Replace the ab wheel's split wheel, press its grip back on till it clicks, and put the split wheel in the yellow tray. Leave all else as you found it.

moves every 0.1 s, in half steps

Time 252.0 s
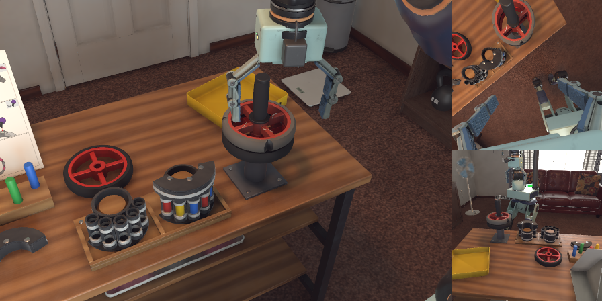C542 R529624412500600501600500508138e575534340

hold
B504500504
B514501513
B527503526
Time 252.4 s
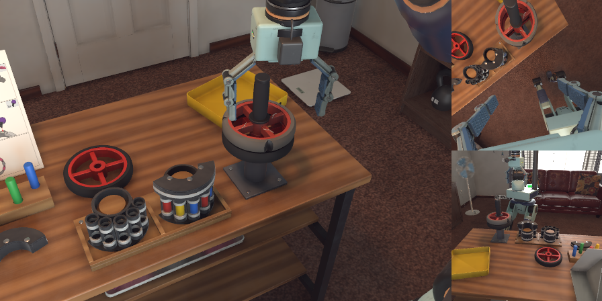C542 R527624413500600501600500510138e574534342

B540504538
B551505547
B558506554
B562507558
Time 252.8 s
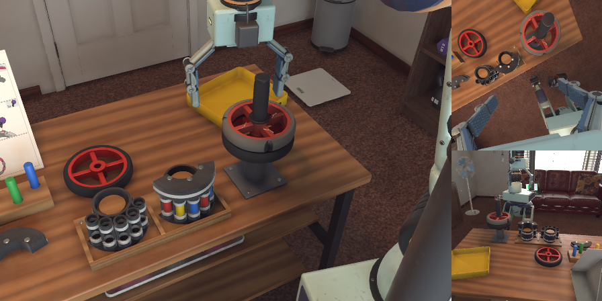C542 R508624427500600501597500525138e567533361

B561508557
B557507554
B551506549
B542505541
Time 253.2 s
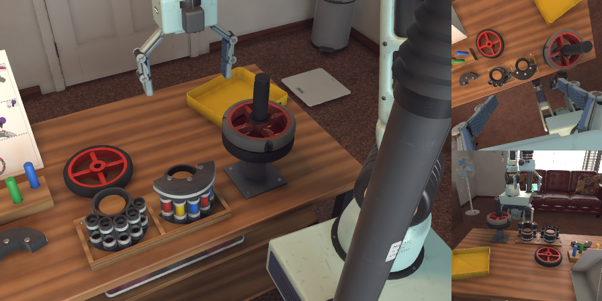C542 R488624436500600501592500539138e554534382

B530503529
B517502516
hold
hold
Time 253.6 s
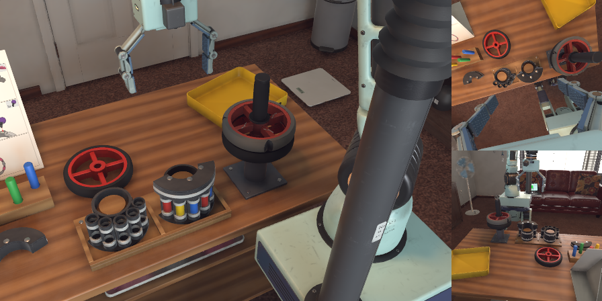C542 R480624439500600501590500544138e549534389

hold
hold
hold
hold
R522502513500500500489
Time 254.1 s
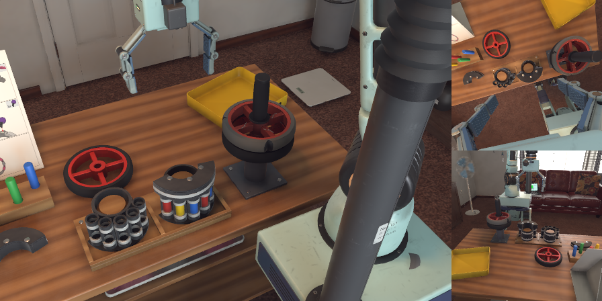C542 R481624438500600501590500544138e549534388

R545506530500500500470
R566510542
R576510548500500500460
R583510552
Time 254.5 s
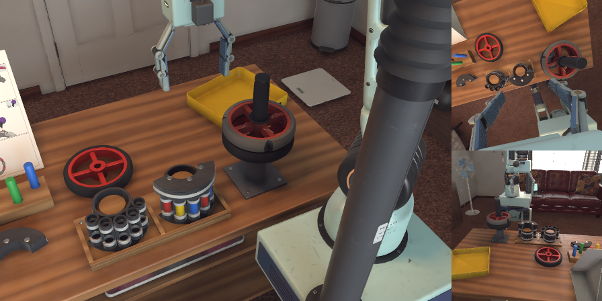C542 R493626447499600501590500544104e554533388

R585512553500500500467
R583512552
R583512552501500498482
R583512552
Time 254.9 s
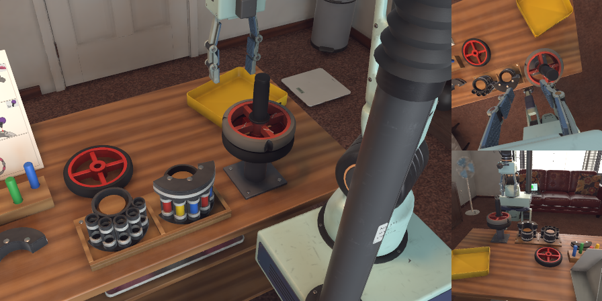C542 R512628458499600500590501544064e558533388

R578510549
R561508539
R541506525
R521502512
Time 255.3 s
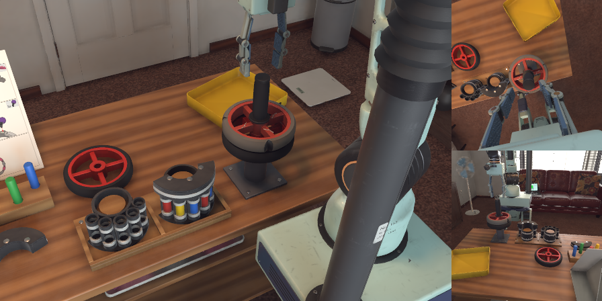C542 R525630466499600500590500544064e558533390

hold
hold
hold
hold
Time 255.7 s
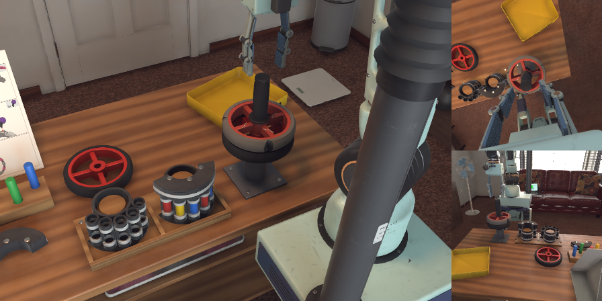C542 R526630467500600501590500544064e558533390

R497526501500500500497
R497554501500500500495
R499578502
R500590500500500500497
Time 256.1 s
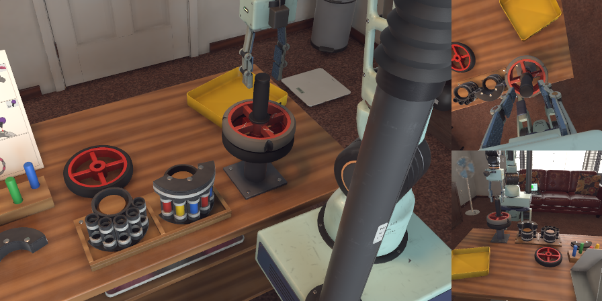C542 R526640467500600501590500544059e555533393

R500588500
R500578500
R500558500
R500540500
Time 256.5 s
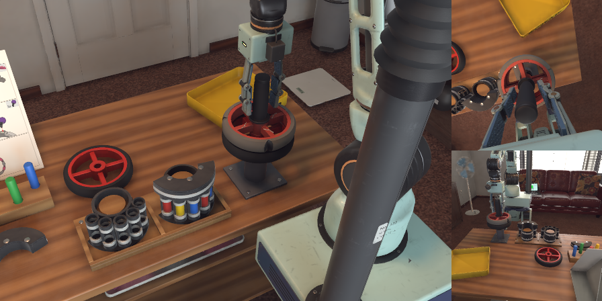C542 R526657467500600500590500544056e548536400

R500520500
hold
hold
R500498500500500500460
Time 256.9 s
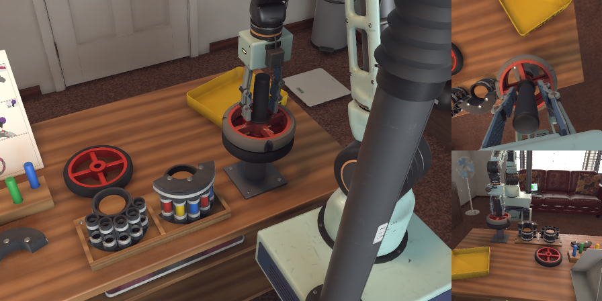C542 R526660467500600501590500544056e547536401

R500500500500500500460
R500500500500500500460
R500500500500500500460
R500500500500500500465
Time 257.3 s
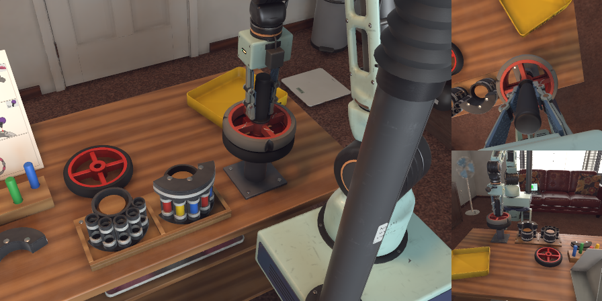C542 R525660467500600501590500544034e547536401

hold
hold
hold
R500492500
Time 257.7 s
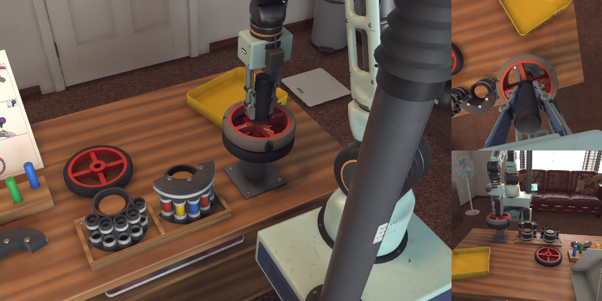C542 R525660467500600501590500544033e547536401

R500482500
R501468498
R500454500
R500440500
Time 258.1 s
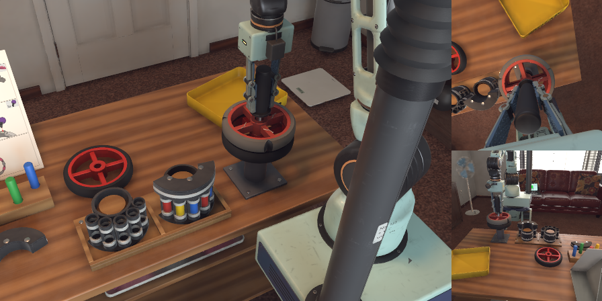C542 R525653467500600501590500544033e550535398

R500434500
R500444500
R500460500
R500480500
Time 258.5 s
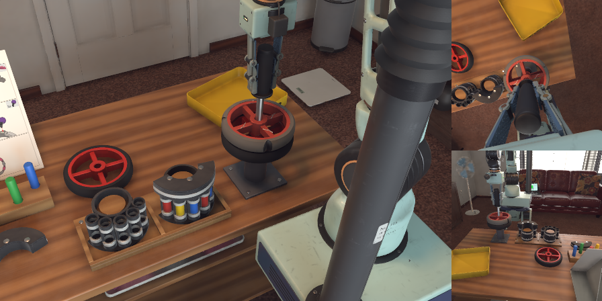C542 R526641467500600501590500544033e555533393

hold
hold
hold
hold
R523494516500502500500
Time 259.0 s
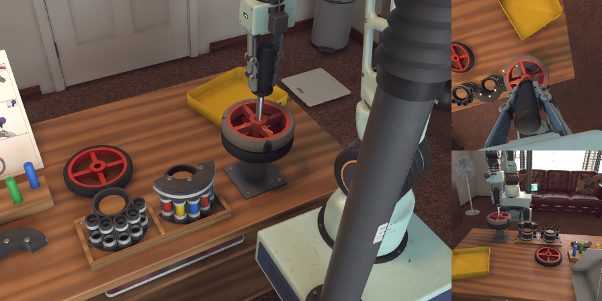C542 R526641467500600501590500544033e555533393

R548490533500504500500
R569496549499504502500
R581506556500506500500
R584524558503506499500
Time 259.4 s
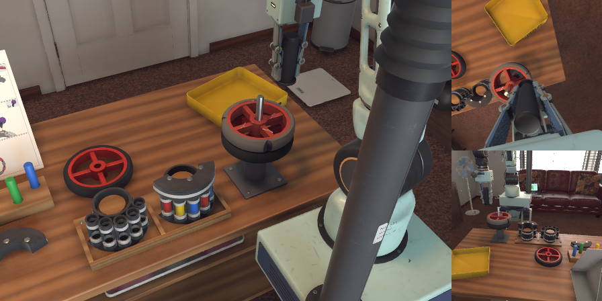C542 R542641478499600500592501540033e554534398

R577542554503506499500e477514549
R569560549501506498500
R559574542501506498500
R549586534503506499500
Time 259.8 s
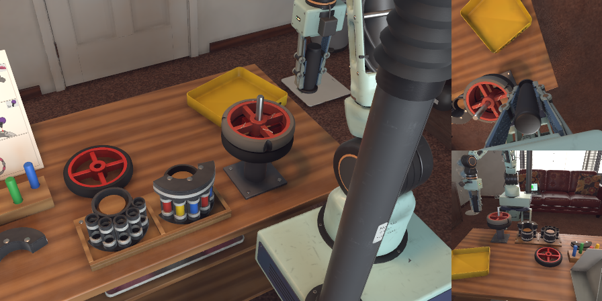C542 R556655488500600500593500536033e549539411

R540592527503506499500
R530598520501506498500
R523602516500506500500
R516604512502506501500
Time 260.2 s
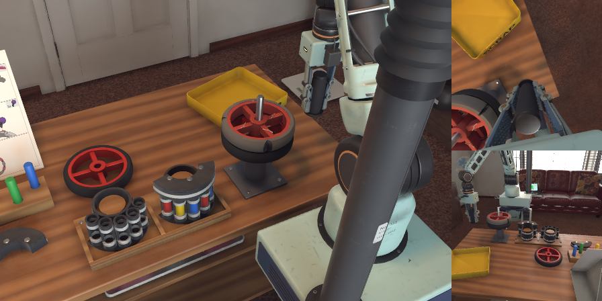C542 R562676492500600500595500532033e547547427

R512604507502506501500
R507604504503506499500
R505600503503506499500
R502584501500504500500
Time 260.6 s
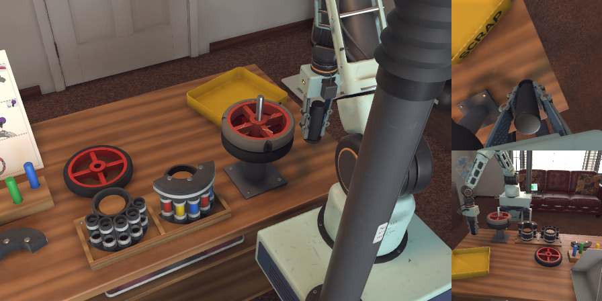C542 R564699493500600501596500528033e547558441

R500564500e499538537
R498542499
R498526499
R500512500
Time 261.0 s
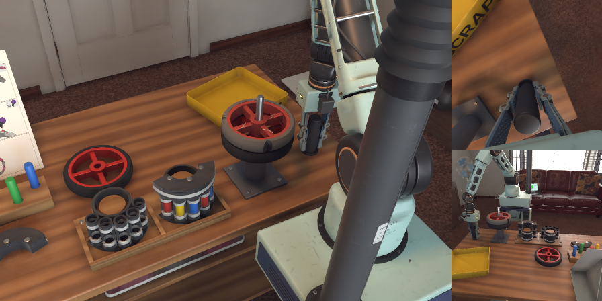C542 R564707493500600501596500528033e547564447

hold
hold
R500502500502500501529
R500500500
hold
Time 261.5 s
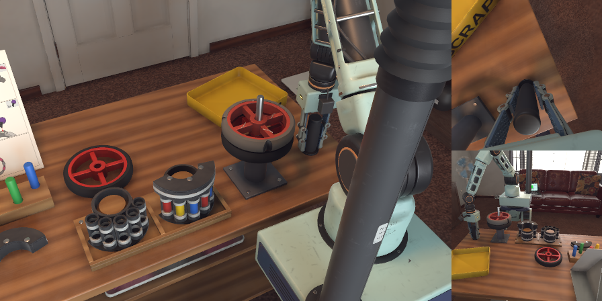C542 R564707493500600501596500528042e547564447

hold
hold
hold
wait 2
R500470500
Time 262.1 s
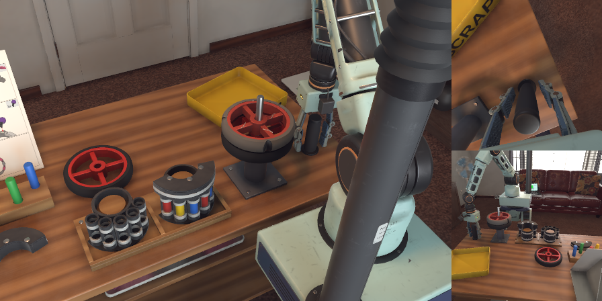C542 R564707493500600501596500528062e547564447

R500436500
R500408500
R500396500498502499500
R500390500498504499500
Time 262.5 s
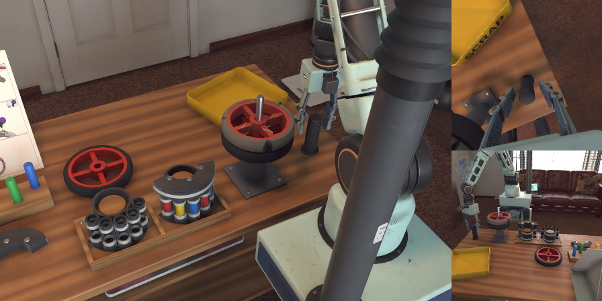C542 R564689493500600501596500527062e546554437

R497388498498508499500
R486392492498516499500
R474396482500524500500
R460400473500526500500
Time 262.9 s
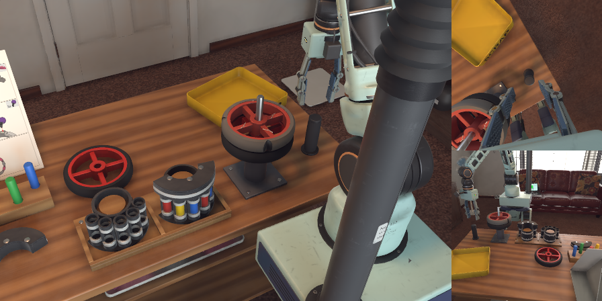C542 R562668492500600501598500519062e546544421

R449406465497528501500
R439418458497528501500
R432426454498526499500
R423436449498526499500
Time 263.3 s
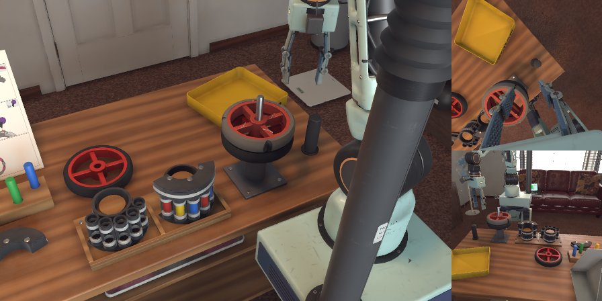C542 R549647482500600502600500496062e549536404

R420448447497526501500
R417466443497526501500
R419486444500524500500
R437516457500522500500
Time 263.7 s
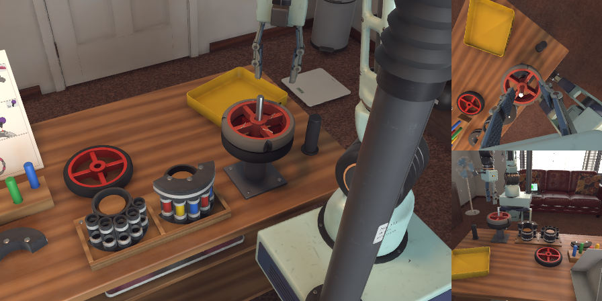C542 R531639471500600502597500477062e554534393

R460548473499518502500
R481580489499510502500
R495596497
R502590501e447518538
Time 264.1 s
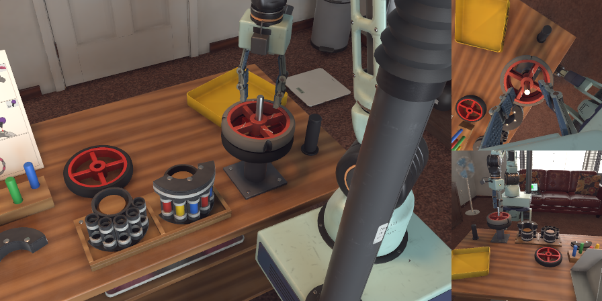C542 R525654467500600501595500469062e547535397

R502574501499500502500
R500556500
R502542501
R500522500
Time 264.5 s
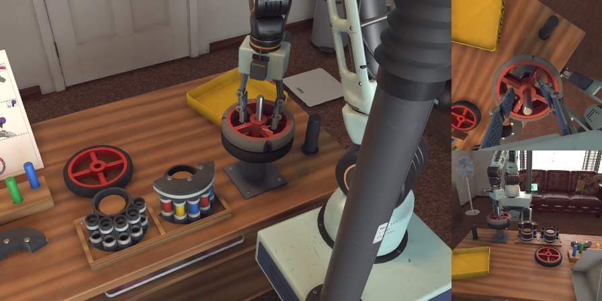C542 R525668467500600500595500469062e539539404

R500508500
hold
R500500500500500500460
R500498500500500500460
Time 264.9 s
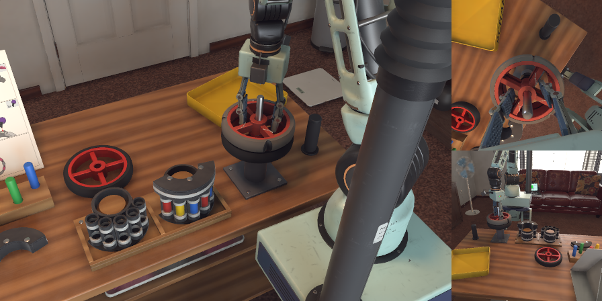C542 R525669467499600501595501469060e539539404

R500498500500500500460
R500500500500500500460
R500500500500500500460
R499500502500500500490
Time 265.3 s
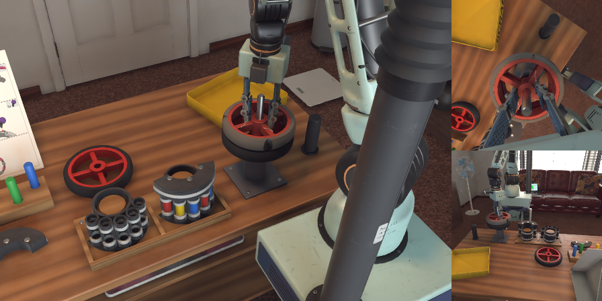C542 R525668467500600500595501469040e539539404

R500500500500500500490
R500500500500500500490
hold
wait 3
R500482500
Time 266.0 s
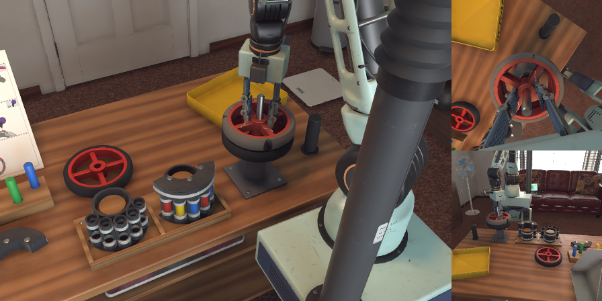C542 R525668467500600500595500469040e539539404

R500458500
R499426502
R499402502
R500392500
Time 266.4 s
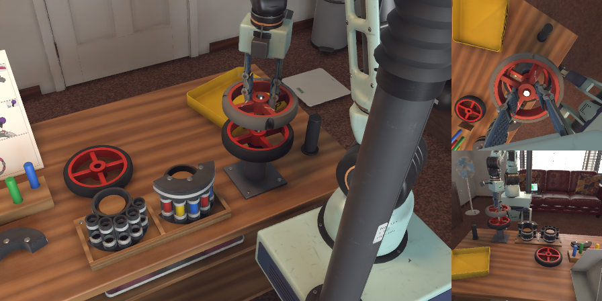C542 R525651467499600501595501469040e546535397

R501392503
R498402515
R495422532
R490458559500500500500
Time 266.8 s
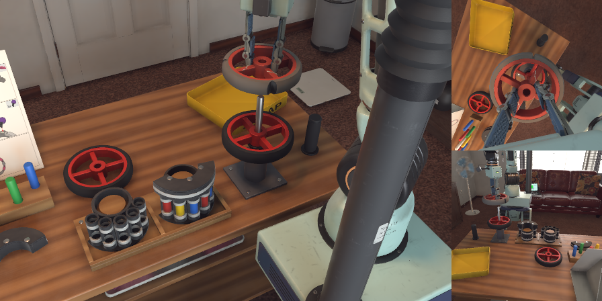C542 R525632472499600501595501469040e553534393

R486490585
R487518599
R487534602
R488546600
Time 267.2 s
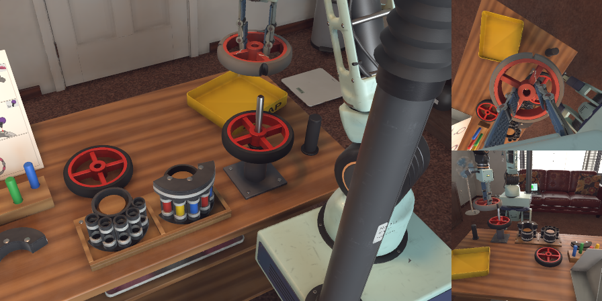C542 R522636493500600500595500469040e539540408

R488554598
R488560593
R487564591
R489568587e471570578
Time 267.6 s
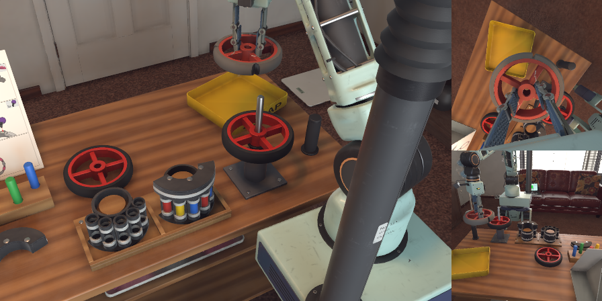C542 R520648511500600500595500469040e530553427

R490570587e477576577
R490572583e485578575
R489576580
R490582575
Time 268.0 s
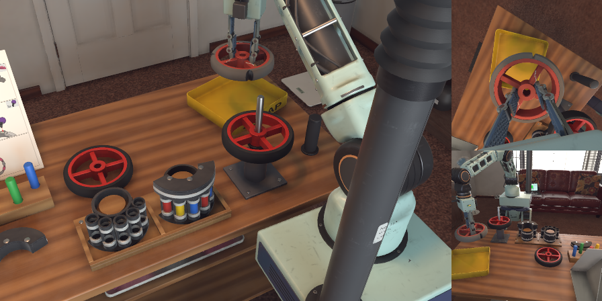C542 R518666531501600500595499469040e526571444

R490584571
R491588565
R493588554
R495576535
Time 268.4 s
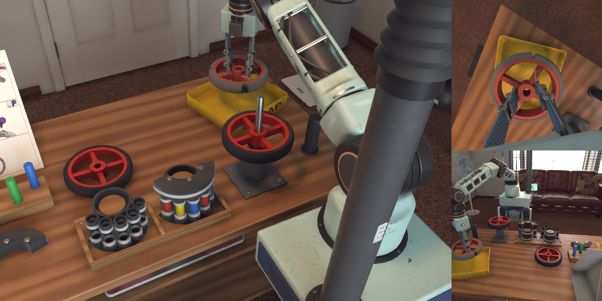C542 R516685543501600500595499469040e528593458

R496554519
R498526508
hold
hold
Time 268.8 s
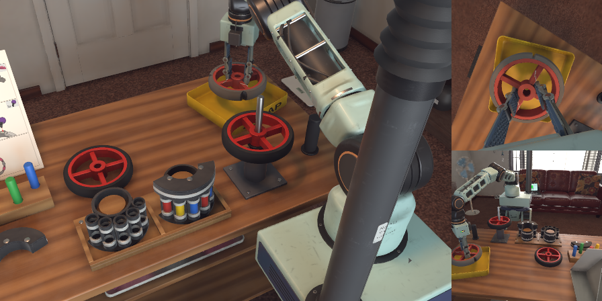C542 R516690545500600501595500469040e529599460

R501496498499500502500
hold
R500498500
R498502499
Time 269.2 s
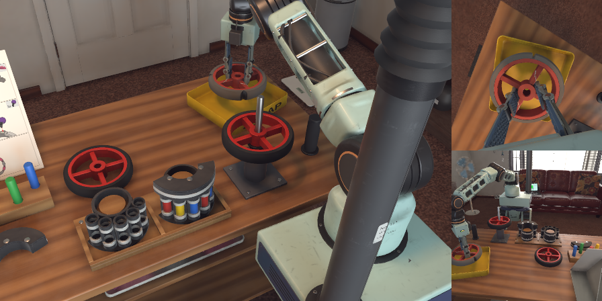C542 R516690545499600500595501469040e529599460

R499524497
R501548494
R502562497
R501558498
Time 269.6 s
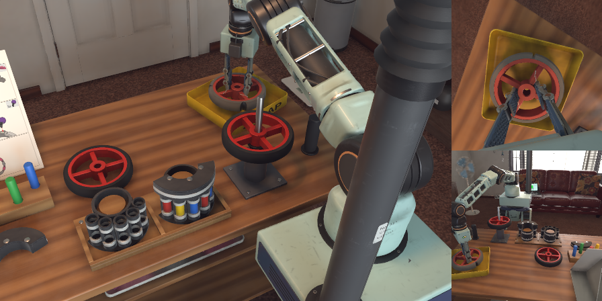C542 R516701544500600500595500469040e528603461

R500544500
R500528500
R500514500
hold
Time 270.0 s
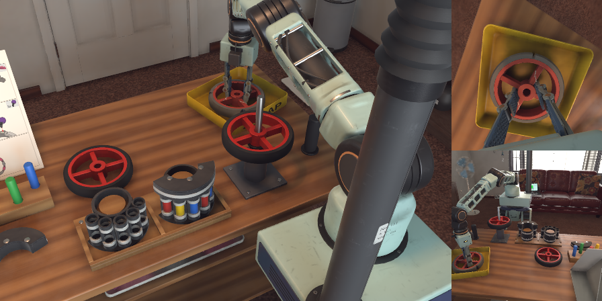C542 R516705544500600501595501469040e528607462

hold
R501506498500500500522
R501504498
hold
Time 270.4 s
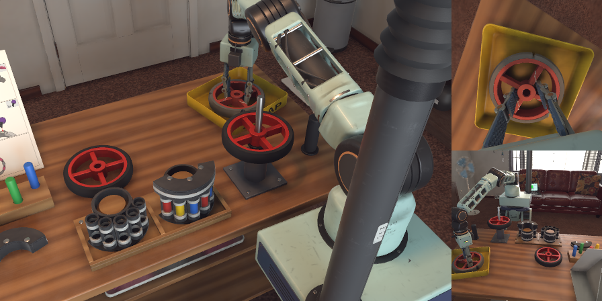C542 R516706544500600501595501469052e528606462

hold
hold
R500500500
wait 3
R500470500
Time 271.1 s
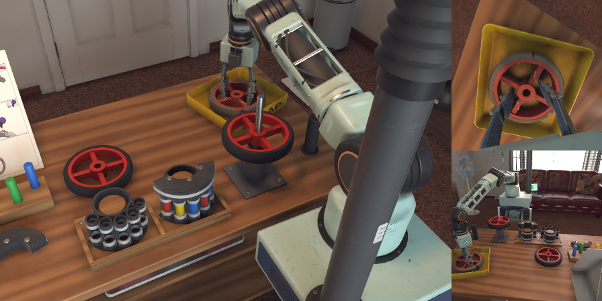C542 R516706544500600501595501469062e528606462

R500438500500498500500
R494410494500488500500
R487400487500476500500
R472398476500468500500e484434469
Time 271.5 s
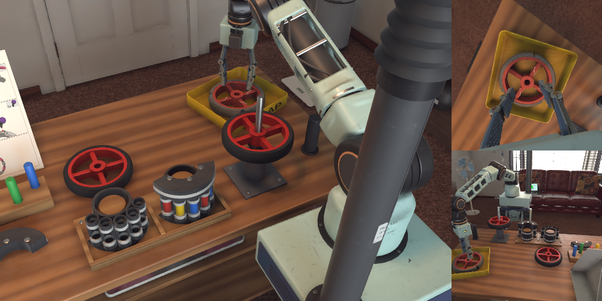C542 R515692543499600501597501475062e528595458

R459406464498466499500
R445420453498466499500
R437432446498468499500
R429444439500468500500
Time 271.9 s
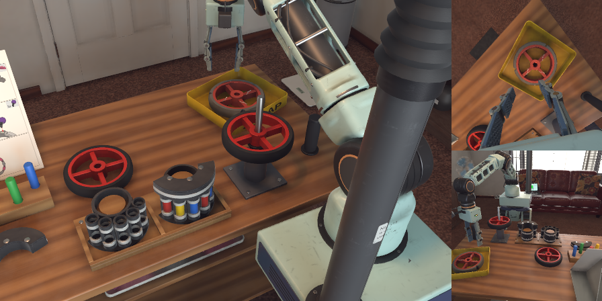C542 R503670533499600501600501503062e523581449

R425454434500466500500
R423464430498466499500
R420472431498468499500
R420480431498468499500
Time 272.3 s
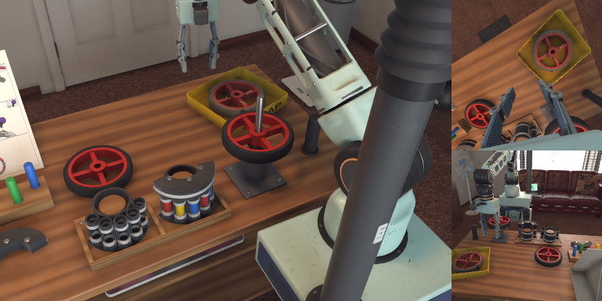C542 R487662518500600501596500527062e517571438

R418484427500466500500
R418492427500466500500
R416498426500468500500
R417506429498468499500
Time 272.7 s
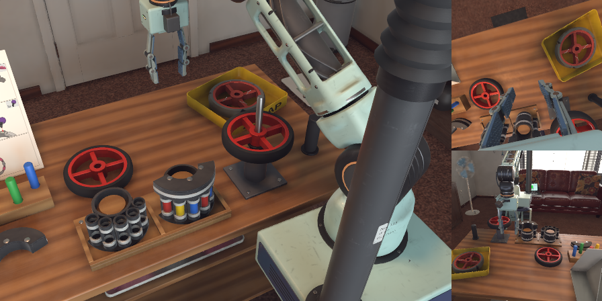C542 R469660503500600501586500550062e512567429

R418510427498466499500
R420516428500466500500e466506468
R420524428499468502500e465512469
R420532431499468502500
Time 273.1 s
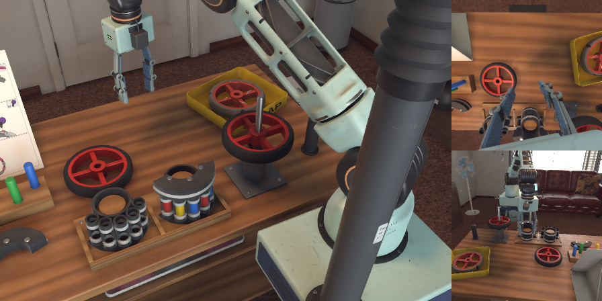C542 R451664487500600501571499571062e504568422

R423540435500468500500
R426550437500466500500
R433560441500466500500
R445574453499468502500
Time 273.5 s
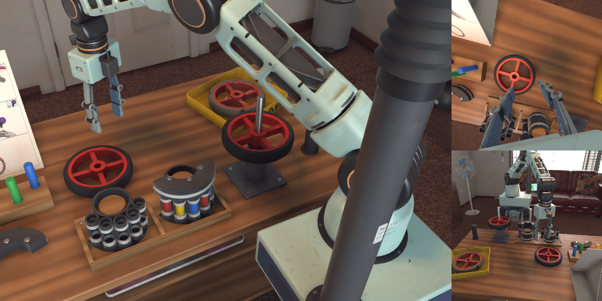C542 R435674473500600501551499586062e497575419

R457582463499470502500
R474576477499476502500
R487554490502484501500
R498528499502492501500
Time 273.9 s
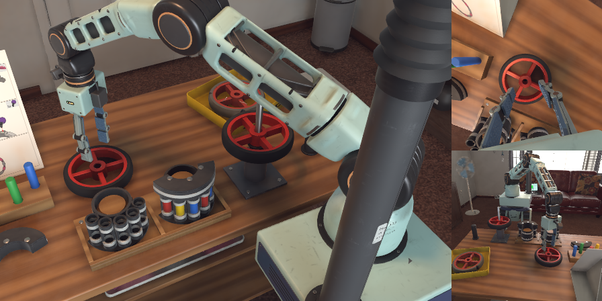C542 R428690468500600501534499594062e491584419

hold
hold
R500498500499500502500
R500500500
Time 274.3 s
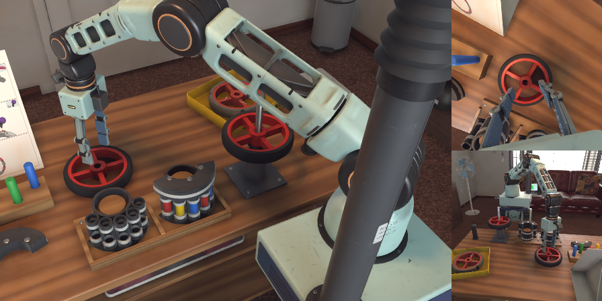C542 R428691468500600501533499594062e492584419

R500500500500500500500
R500504500
R497520501500502500500
R496542500
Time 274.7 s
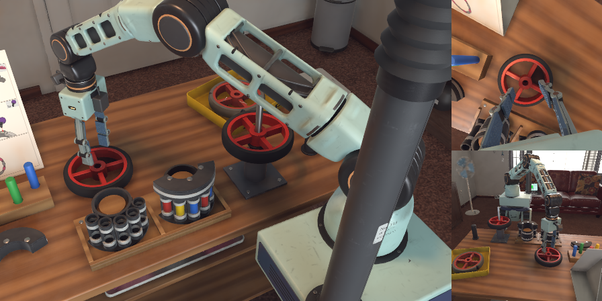C542 R428692468500600501534499594062e491585420

R494558499500502500500
R497560498
R498550499
R499534502
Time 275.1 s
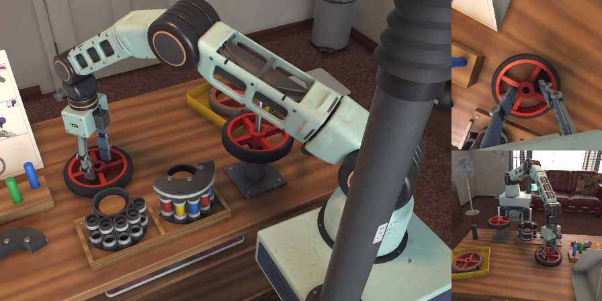C542 R427703468500600501534499594062e489593421

R500516500
hold
hold
hold
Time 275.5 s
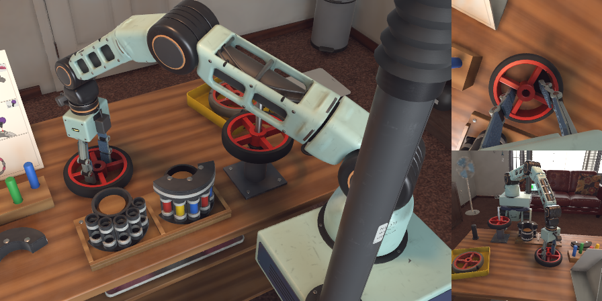C542 R427706468500600501534499594062e488594421

R500500500500500500460
R500500500500500500460
R500500500500500500460
R500500500500500500460
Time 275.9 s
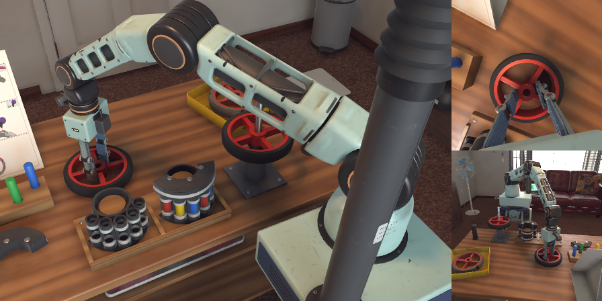C542 R427706468500600501534499594041e488594421

R500500500500500500460
R500500500500500500490
R500500500500500500490
R500500500500500500490
R500498500
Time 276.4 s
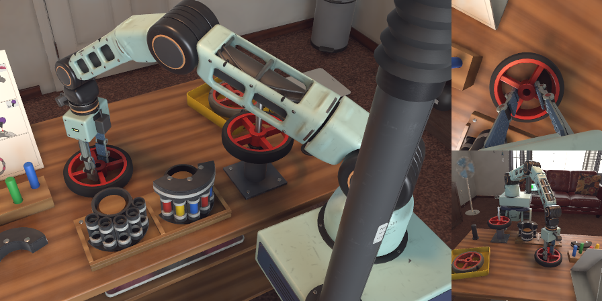C542 R427706468500600501534499594040e488594421

R500482500
R500458500
R504428500
R509406501
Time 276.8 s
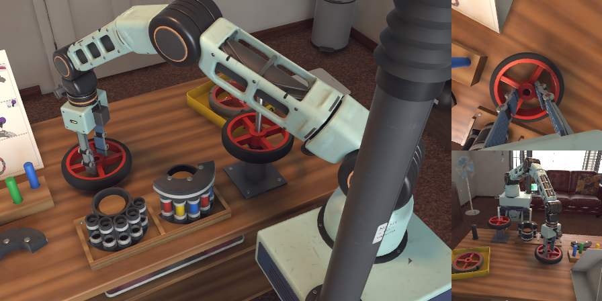C542 R427698468499600501534499594040e490588420

R519396500
R531396500e530432478
R542400500e535430477
R550404498e544428482
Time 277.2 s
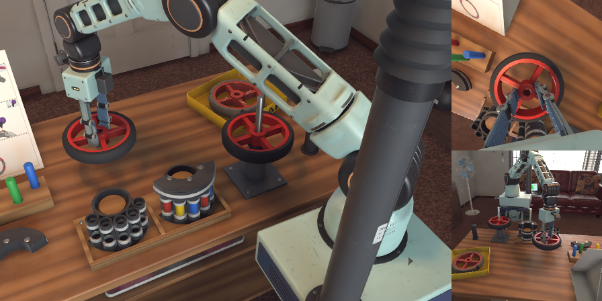C542 R434676467499600501534499594040e497573416

R563410500
R572416501
R577424500
R582432500
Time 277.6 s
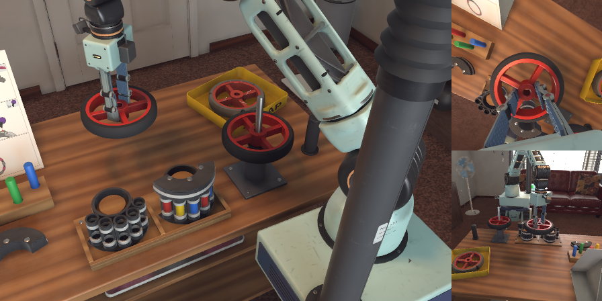C542 R449658467499600501534499594040e510557412

R588438502
R593442500
R596448500
R599452502
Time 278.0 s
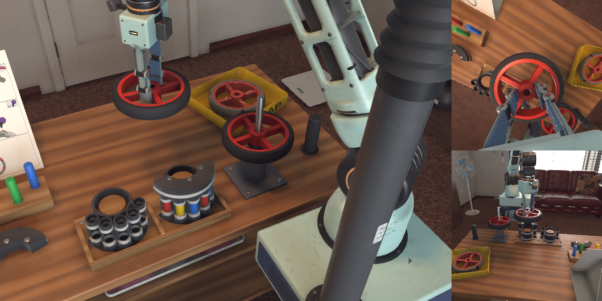C542 R468646467499600501534499594040e525545407

R602460501
R605464500
R602470501
R604474502
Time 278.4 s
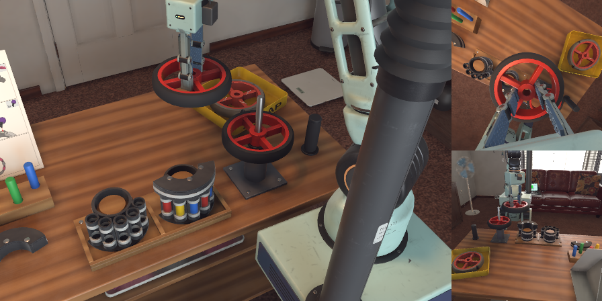C542 R491638467499600501535500594040e540538400

R607480501
R607486501
R607496501
R599506502
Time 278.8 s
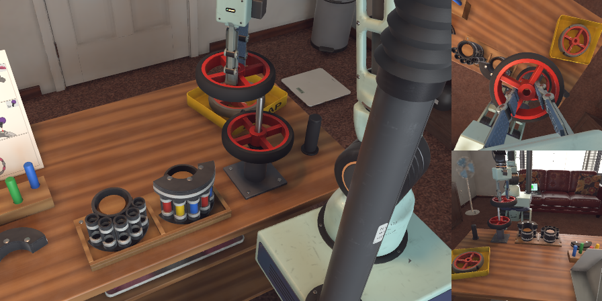C542 R514636467499600501534500594040e552534394

R574518501
R545524499
R521516501
hold
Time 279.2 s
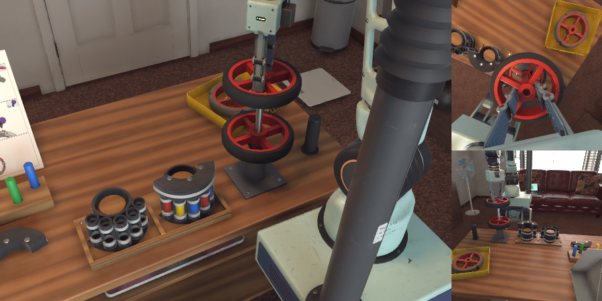C542 R526640467499600500535500594040e555533393

hold
hold
R498516496
R498534496
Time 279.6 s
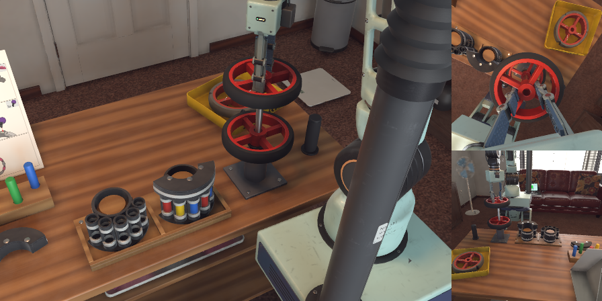C542 R526641467500600501535500594040e555533393

R499540497
R501538498
R500554500
R500574500
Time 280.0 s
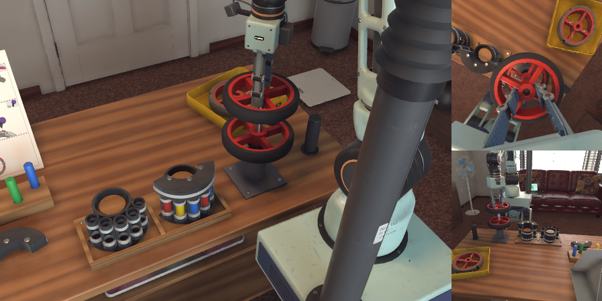C542 R525651466500600500534500594040e551535397

R501580503e460514535
R502572501
R500552500
R500532500
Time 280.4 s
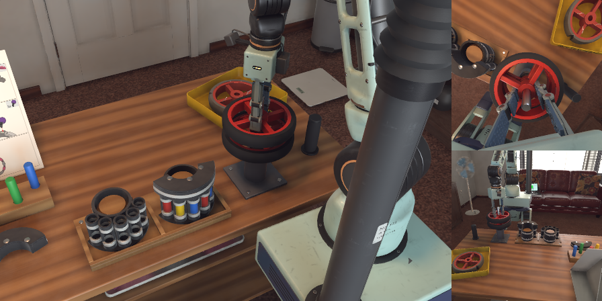C542 R525667467500600500534500594040e544538405

R501514498
R501504498
hold
hold
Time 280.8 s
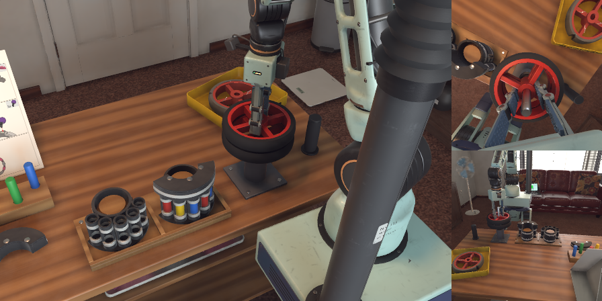C542 R525669466500600500534500594040e543538406

R499500502500500500522
hold
R500498500
hold
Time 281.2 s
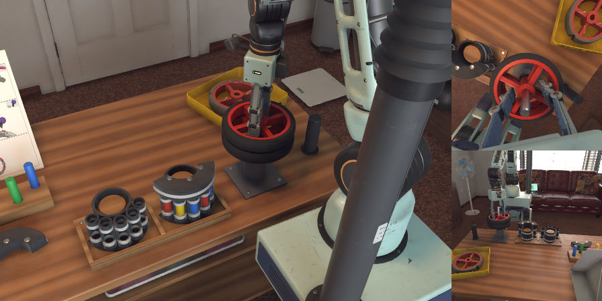C542 R525668467499600500534500594062e543538406

hold
hold
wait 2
R500474500
R500444500
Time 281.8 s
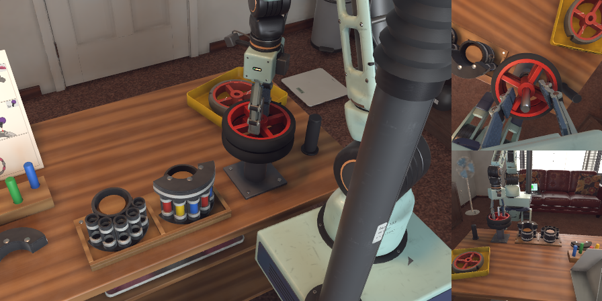C542 R525664467499600500534500594062e544538404

R500418500
R500406500
R502406501500502500500
R509418505500504500500
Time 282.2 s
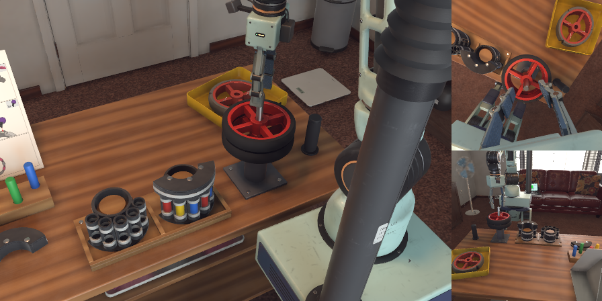C542 R526645467499600501535499594062e553534395

R525440520500506500500
R547464535498510499500
R564492548498512499500
R575514554500512500500
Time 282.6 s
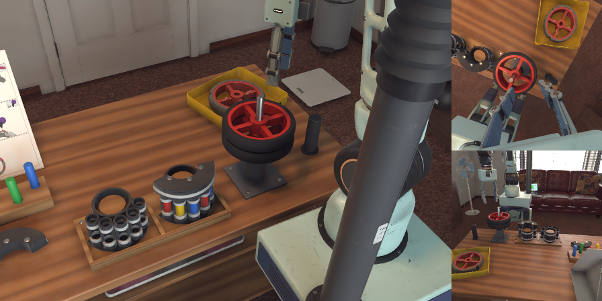C542 R537639475499600501542500591062e555534395

R576534555500512500500
R576546553501514498500
R571558550501514498500
R564564545502514501500
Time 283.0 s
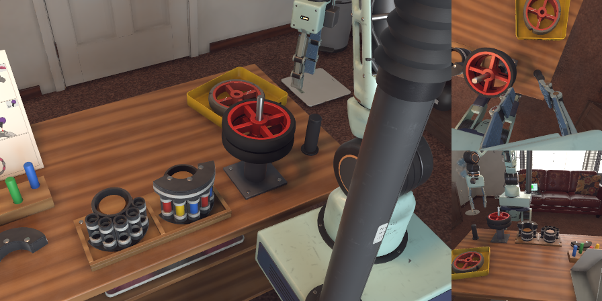C542 R553650486499600500551500586062e551537407

R555574540502514501500
R549582534501514498500
R537588527501512498500e481536566
R526586518503512499500
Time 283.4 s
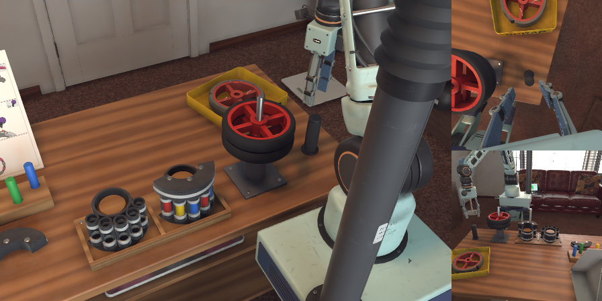C542 R563668493499600500559500581062e548544423

R515572509503510499500
R507550504501506498500
R501524503
R499506502
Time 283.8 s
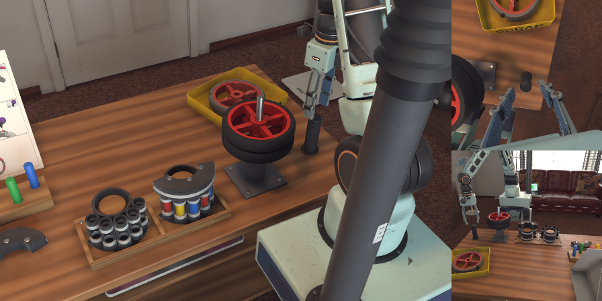C542 R564677494500600500562500578062e546549430

R498500499502500501500
hold
hold
R499524497
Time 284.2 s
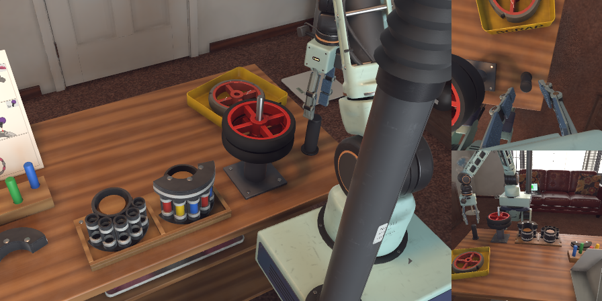C542 R564677494500600501562499578062e547549430

R500552496500500500496
R502578497
R501590498500502500496
R500590500
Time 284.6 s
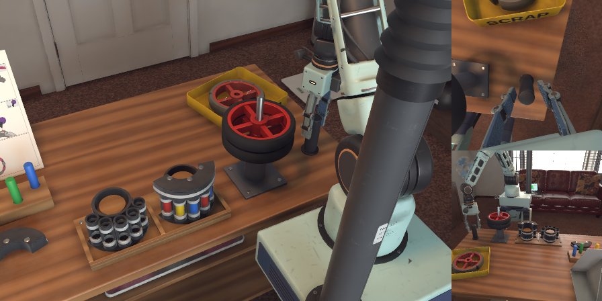C542 R564695493500600500563500578056e547556439

R500578500
R500560500
R500540500
R500518500
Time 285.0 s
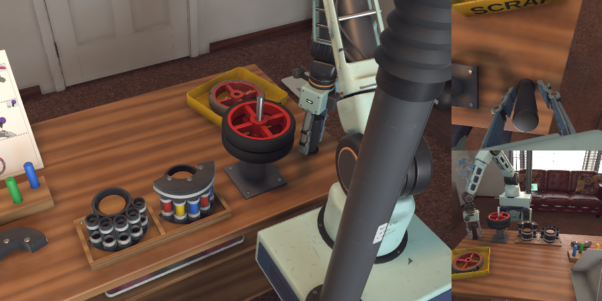C542 R564706493500600501563500578056e548564447

R498506499
hold
hold
R500498500500500500460
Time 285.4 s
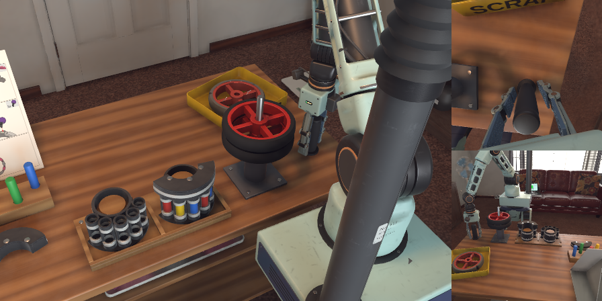C542 R564707493500600501563500578056e548564447

R500498500500500500460
R500500500500500500460
R500500500500500500460
R500500500500500500466
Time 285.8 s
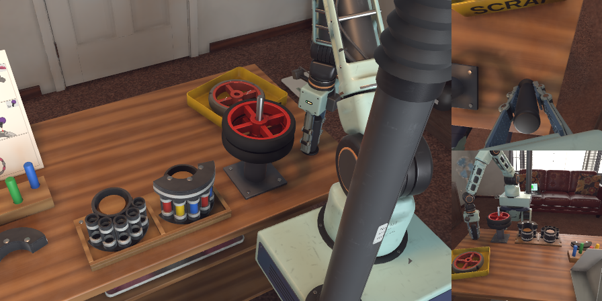C542 R564707493500600501563500578033e548564447

hold
R500498500
R500484500e492492490
R500464500e489480479
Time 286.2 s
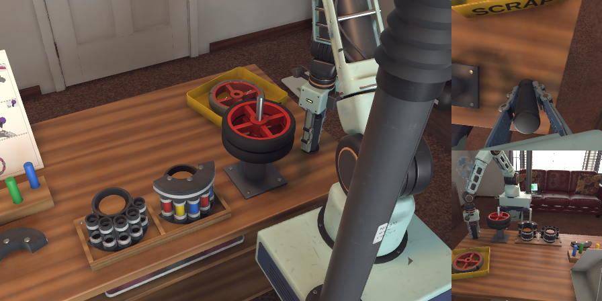C542 R564704493500600501563500578033e547563446

R500440500e492466467
R502422501e494458456
R502412501
R500408500
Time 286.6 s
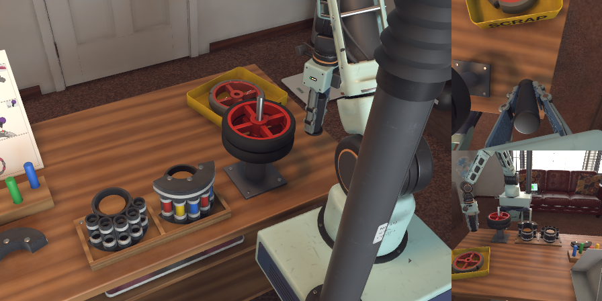C542 R564687493500600501563499578033e546554437

R500410500
R500416500
R500432500
R500454500
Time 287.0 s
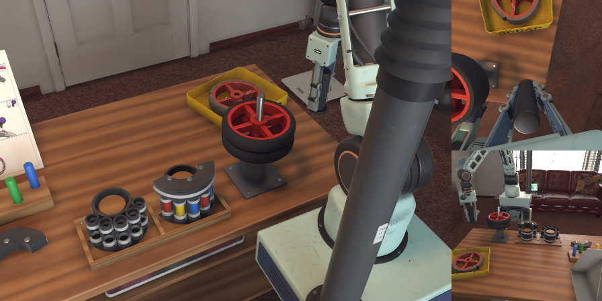C542 R564671493500600501563499578033e547547426

R499478502
R499494502500498500500
hold
R500500500500500500500
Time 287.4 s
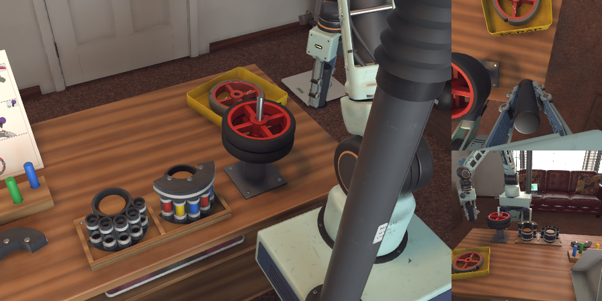C542 R564669493500600501562499578033e548546425

R500496500
R498476499
R495450497
R487426490
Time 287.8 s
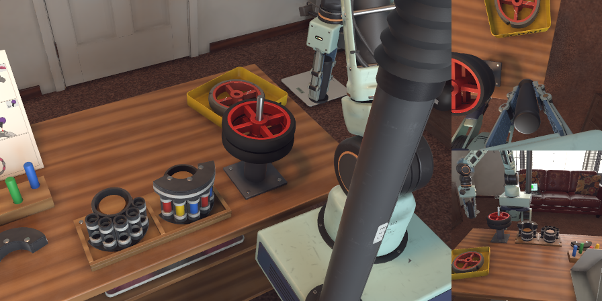C542 R563662492500600501563499578033e548544422

R477414484
R462414475
R448426466
R435442456
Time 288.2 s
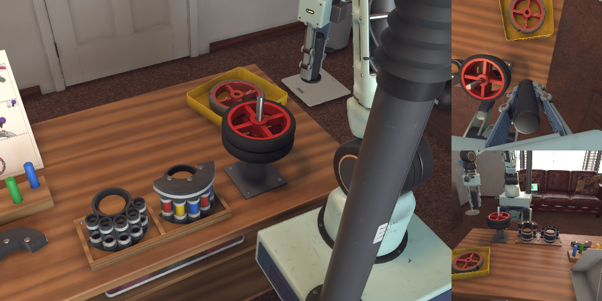C542 R554644486500600502563499578033e551537408

R428458449
R422474448
R420486447
R420496447
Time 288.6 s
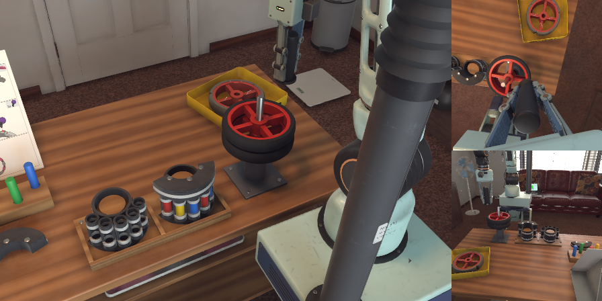C542 R537639475500600501563499578033e554534397

R423502449
R440508459
R461508472
R480504486
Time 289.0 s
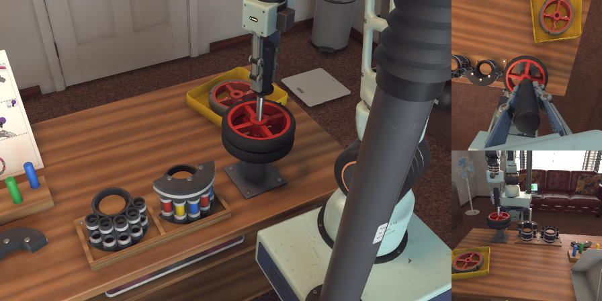C542 R525641467500600501563499578033e555533393

hold
hold
hold
R500514500
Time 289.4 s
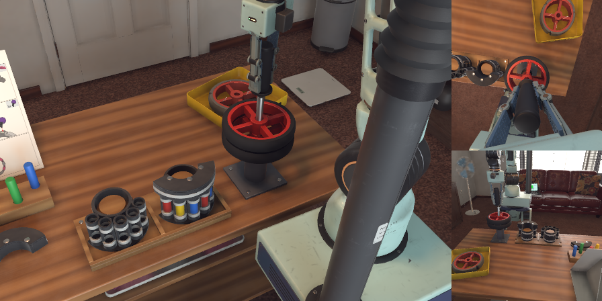C542 R525641467499600501563500578033e555533393

R500530500
R499538502
R499542502
R502554501
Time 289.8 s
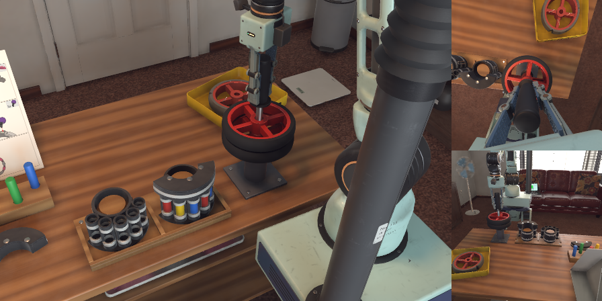C542 R525650467499600501563500578033e551534396

R502560501
R502550501
R501534498e478506513
R500522500
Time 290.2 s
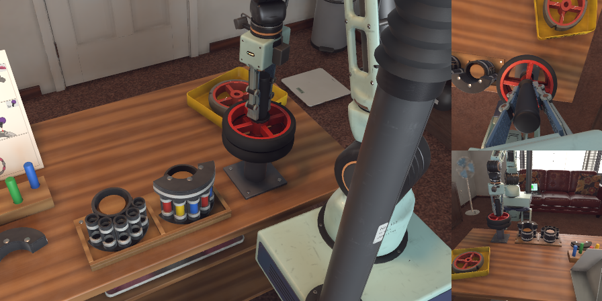C542 R525659467499600501563500578033e547536401

R500522500501500498500
R502528501
R502534501
R502534501
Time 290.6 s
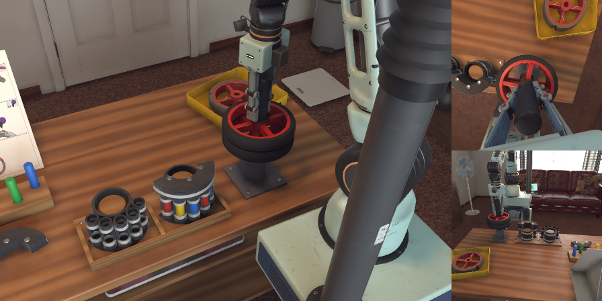C542 R525661467499600501563500578033e545536402

hold
hold
R503518499
R503506499
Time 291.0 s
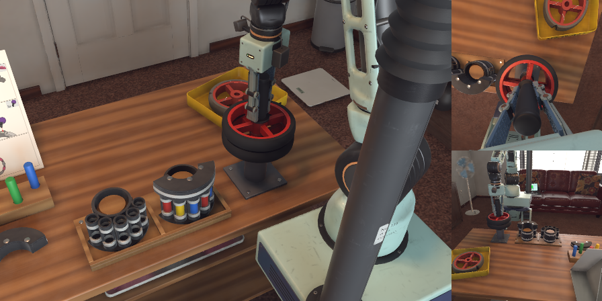C542 R525661467499600501563500578033e545536402

R502500501
R500496500
hold
hold
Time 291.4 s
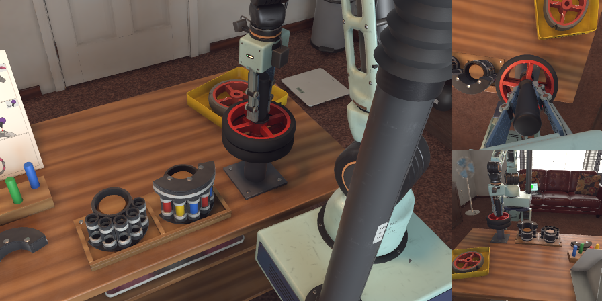C542 R525661467499600501563500578033e546536401

R502496501
hold
R500500500500500500500
hold
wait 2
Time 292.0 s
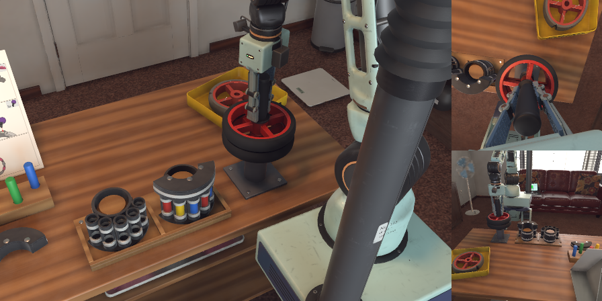C542 R525661467499600501563500578033e545536401

R500500500500500500533
hold
hold
hold
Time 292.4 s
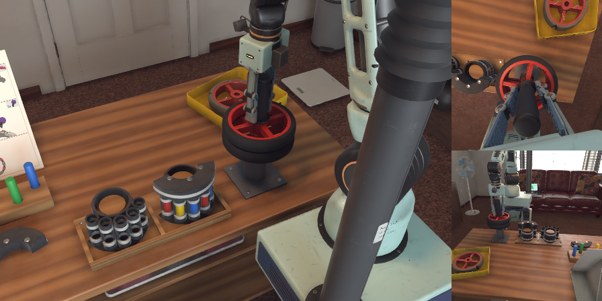C542 R525660467499600501563500578050e545536401

hold
hold
R500498500500500500509
R501476498
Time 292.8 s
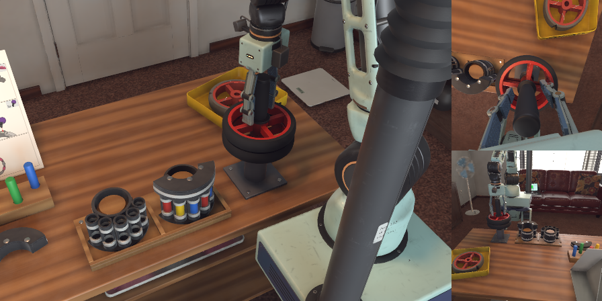C542 R525660467499600501563500578072e546536401

R501448498500500500518
R501422498
R500406500500500500522
R500398500
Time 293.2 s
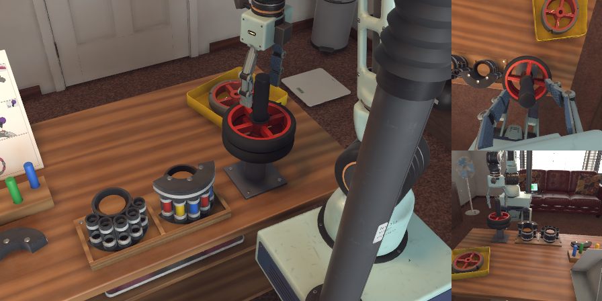C542 R525645467499600501563499578096e553534394

R500402500498500499514
R500420500
R498442499
R498468499
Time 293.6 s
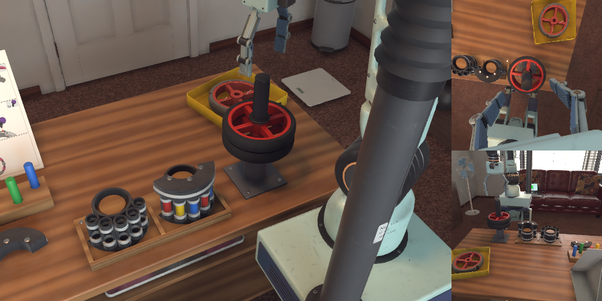C542 R525627467499600501563500578110e559532389

hold
R499500502
hold
hold
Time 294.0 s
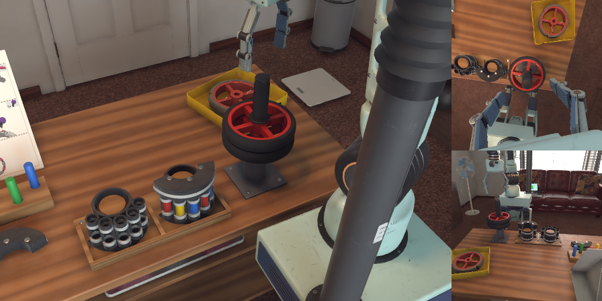C542 R525626467500600501563500578110e558532389

hold
hold
hold
hold
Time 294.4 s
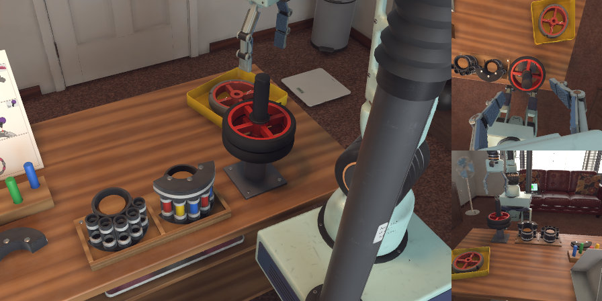C542 R525626467500600501563500578110e558533389

hold
hold
hold
hold
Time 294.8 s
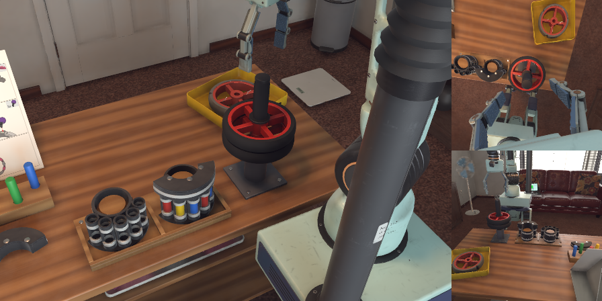C542 R525626467500600501563500578110e558533389

done
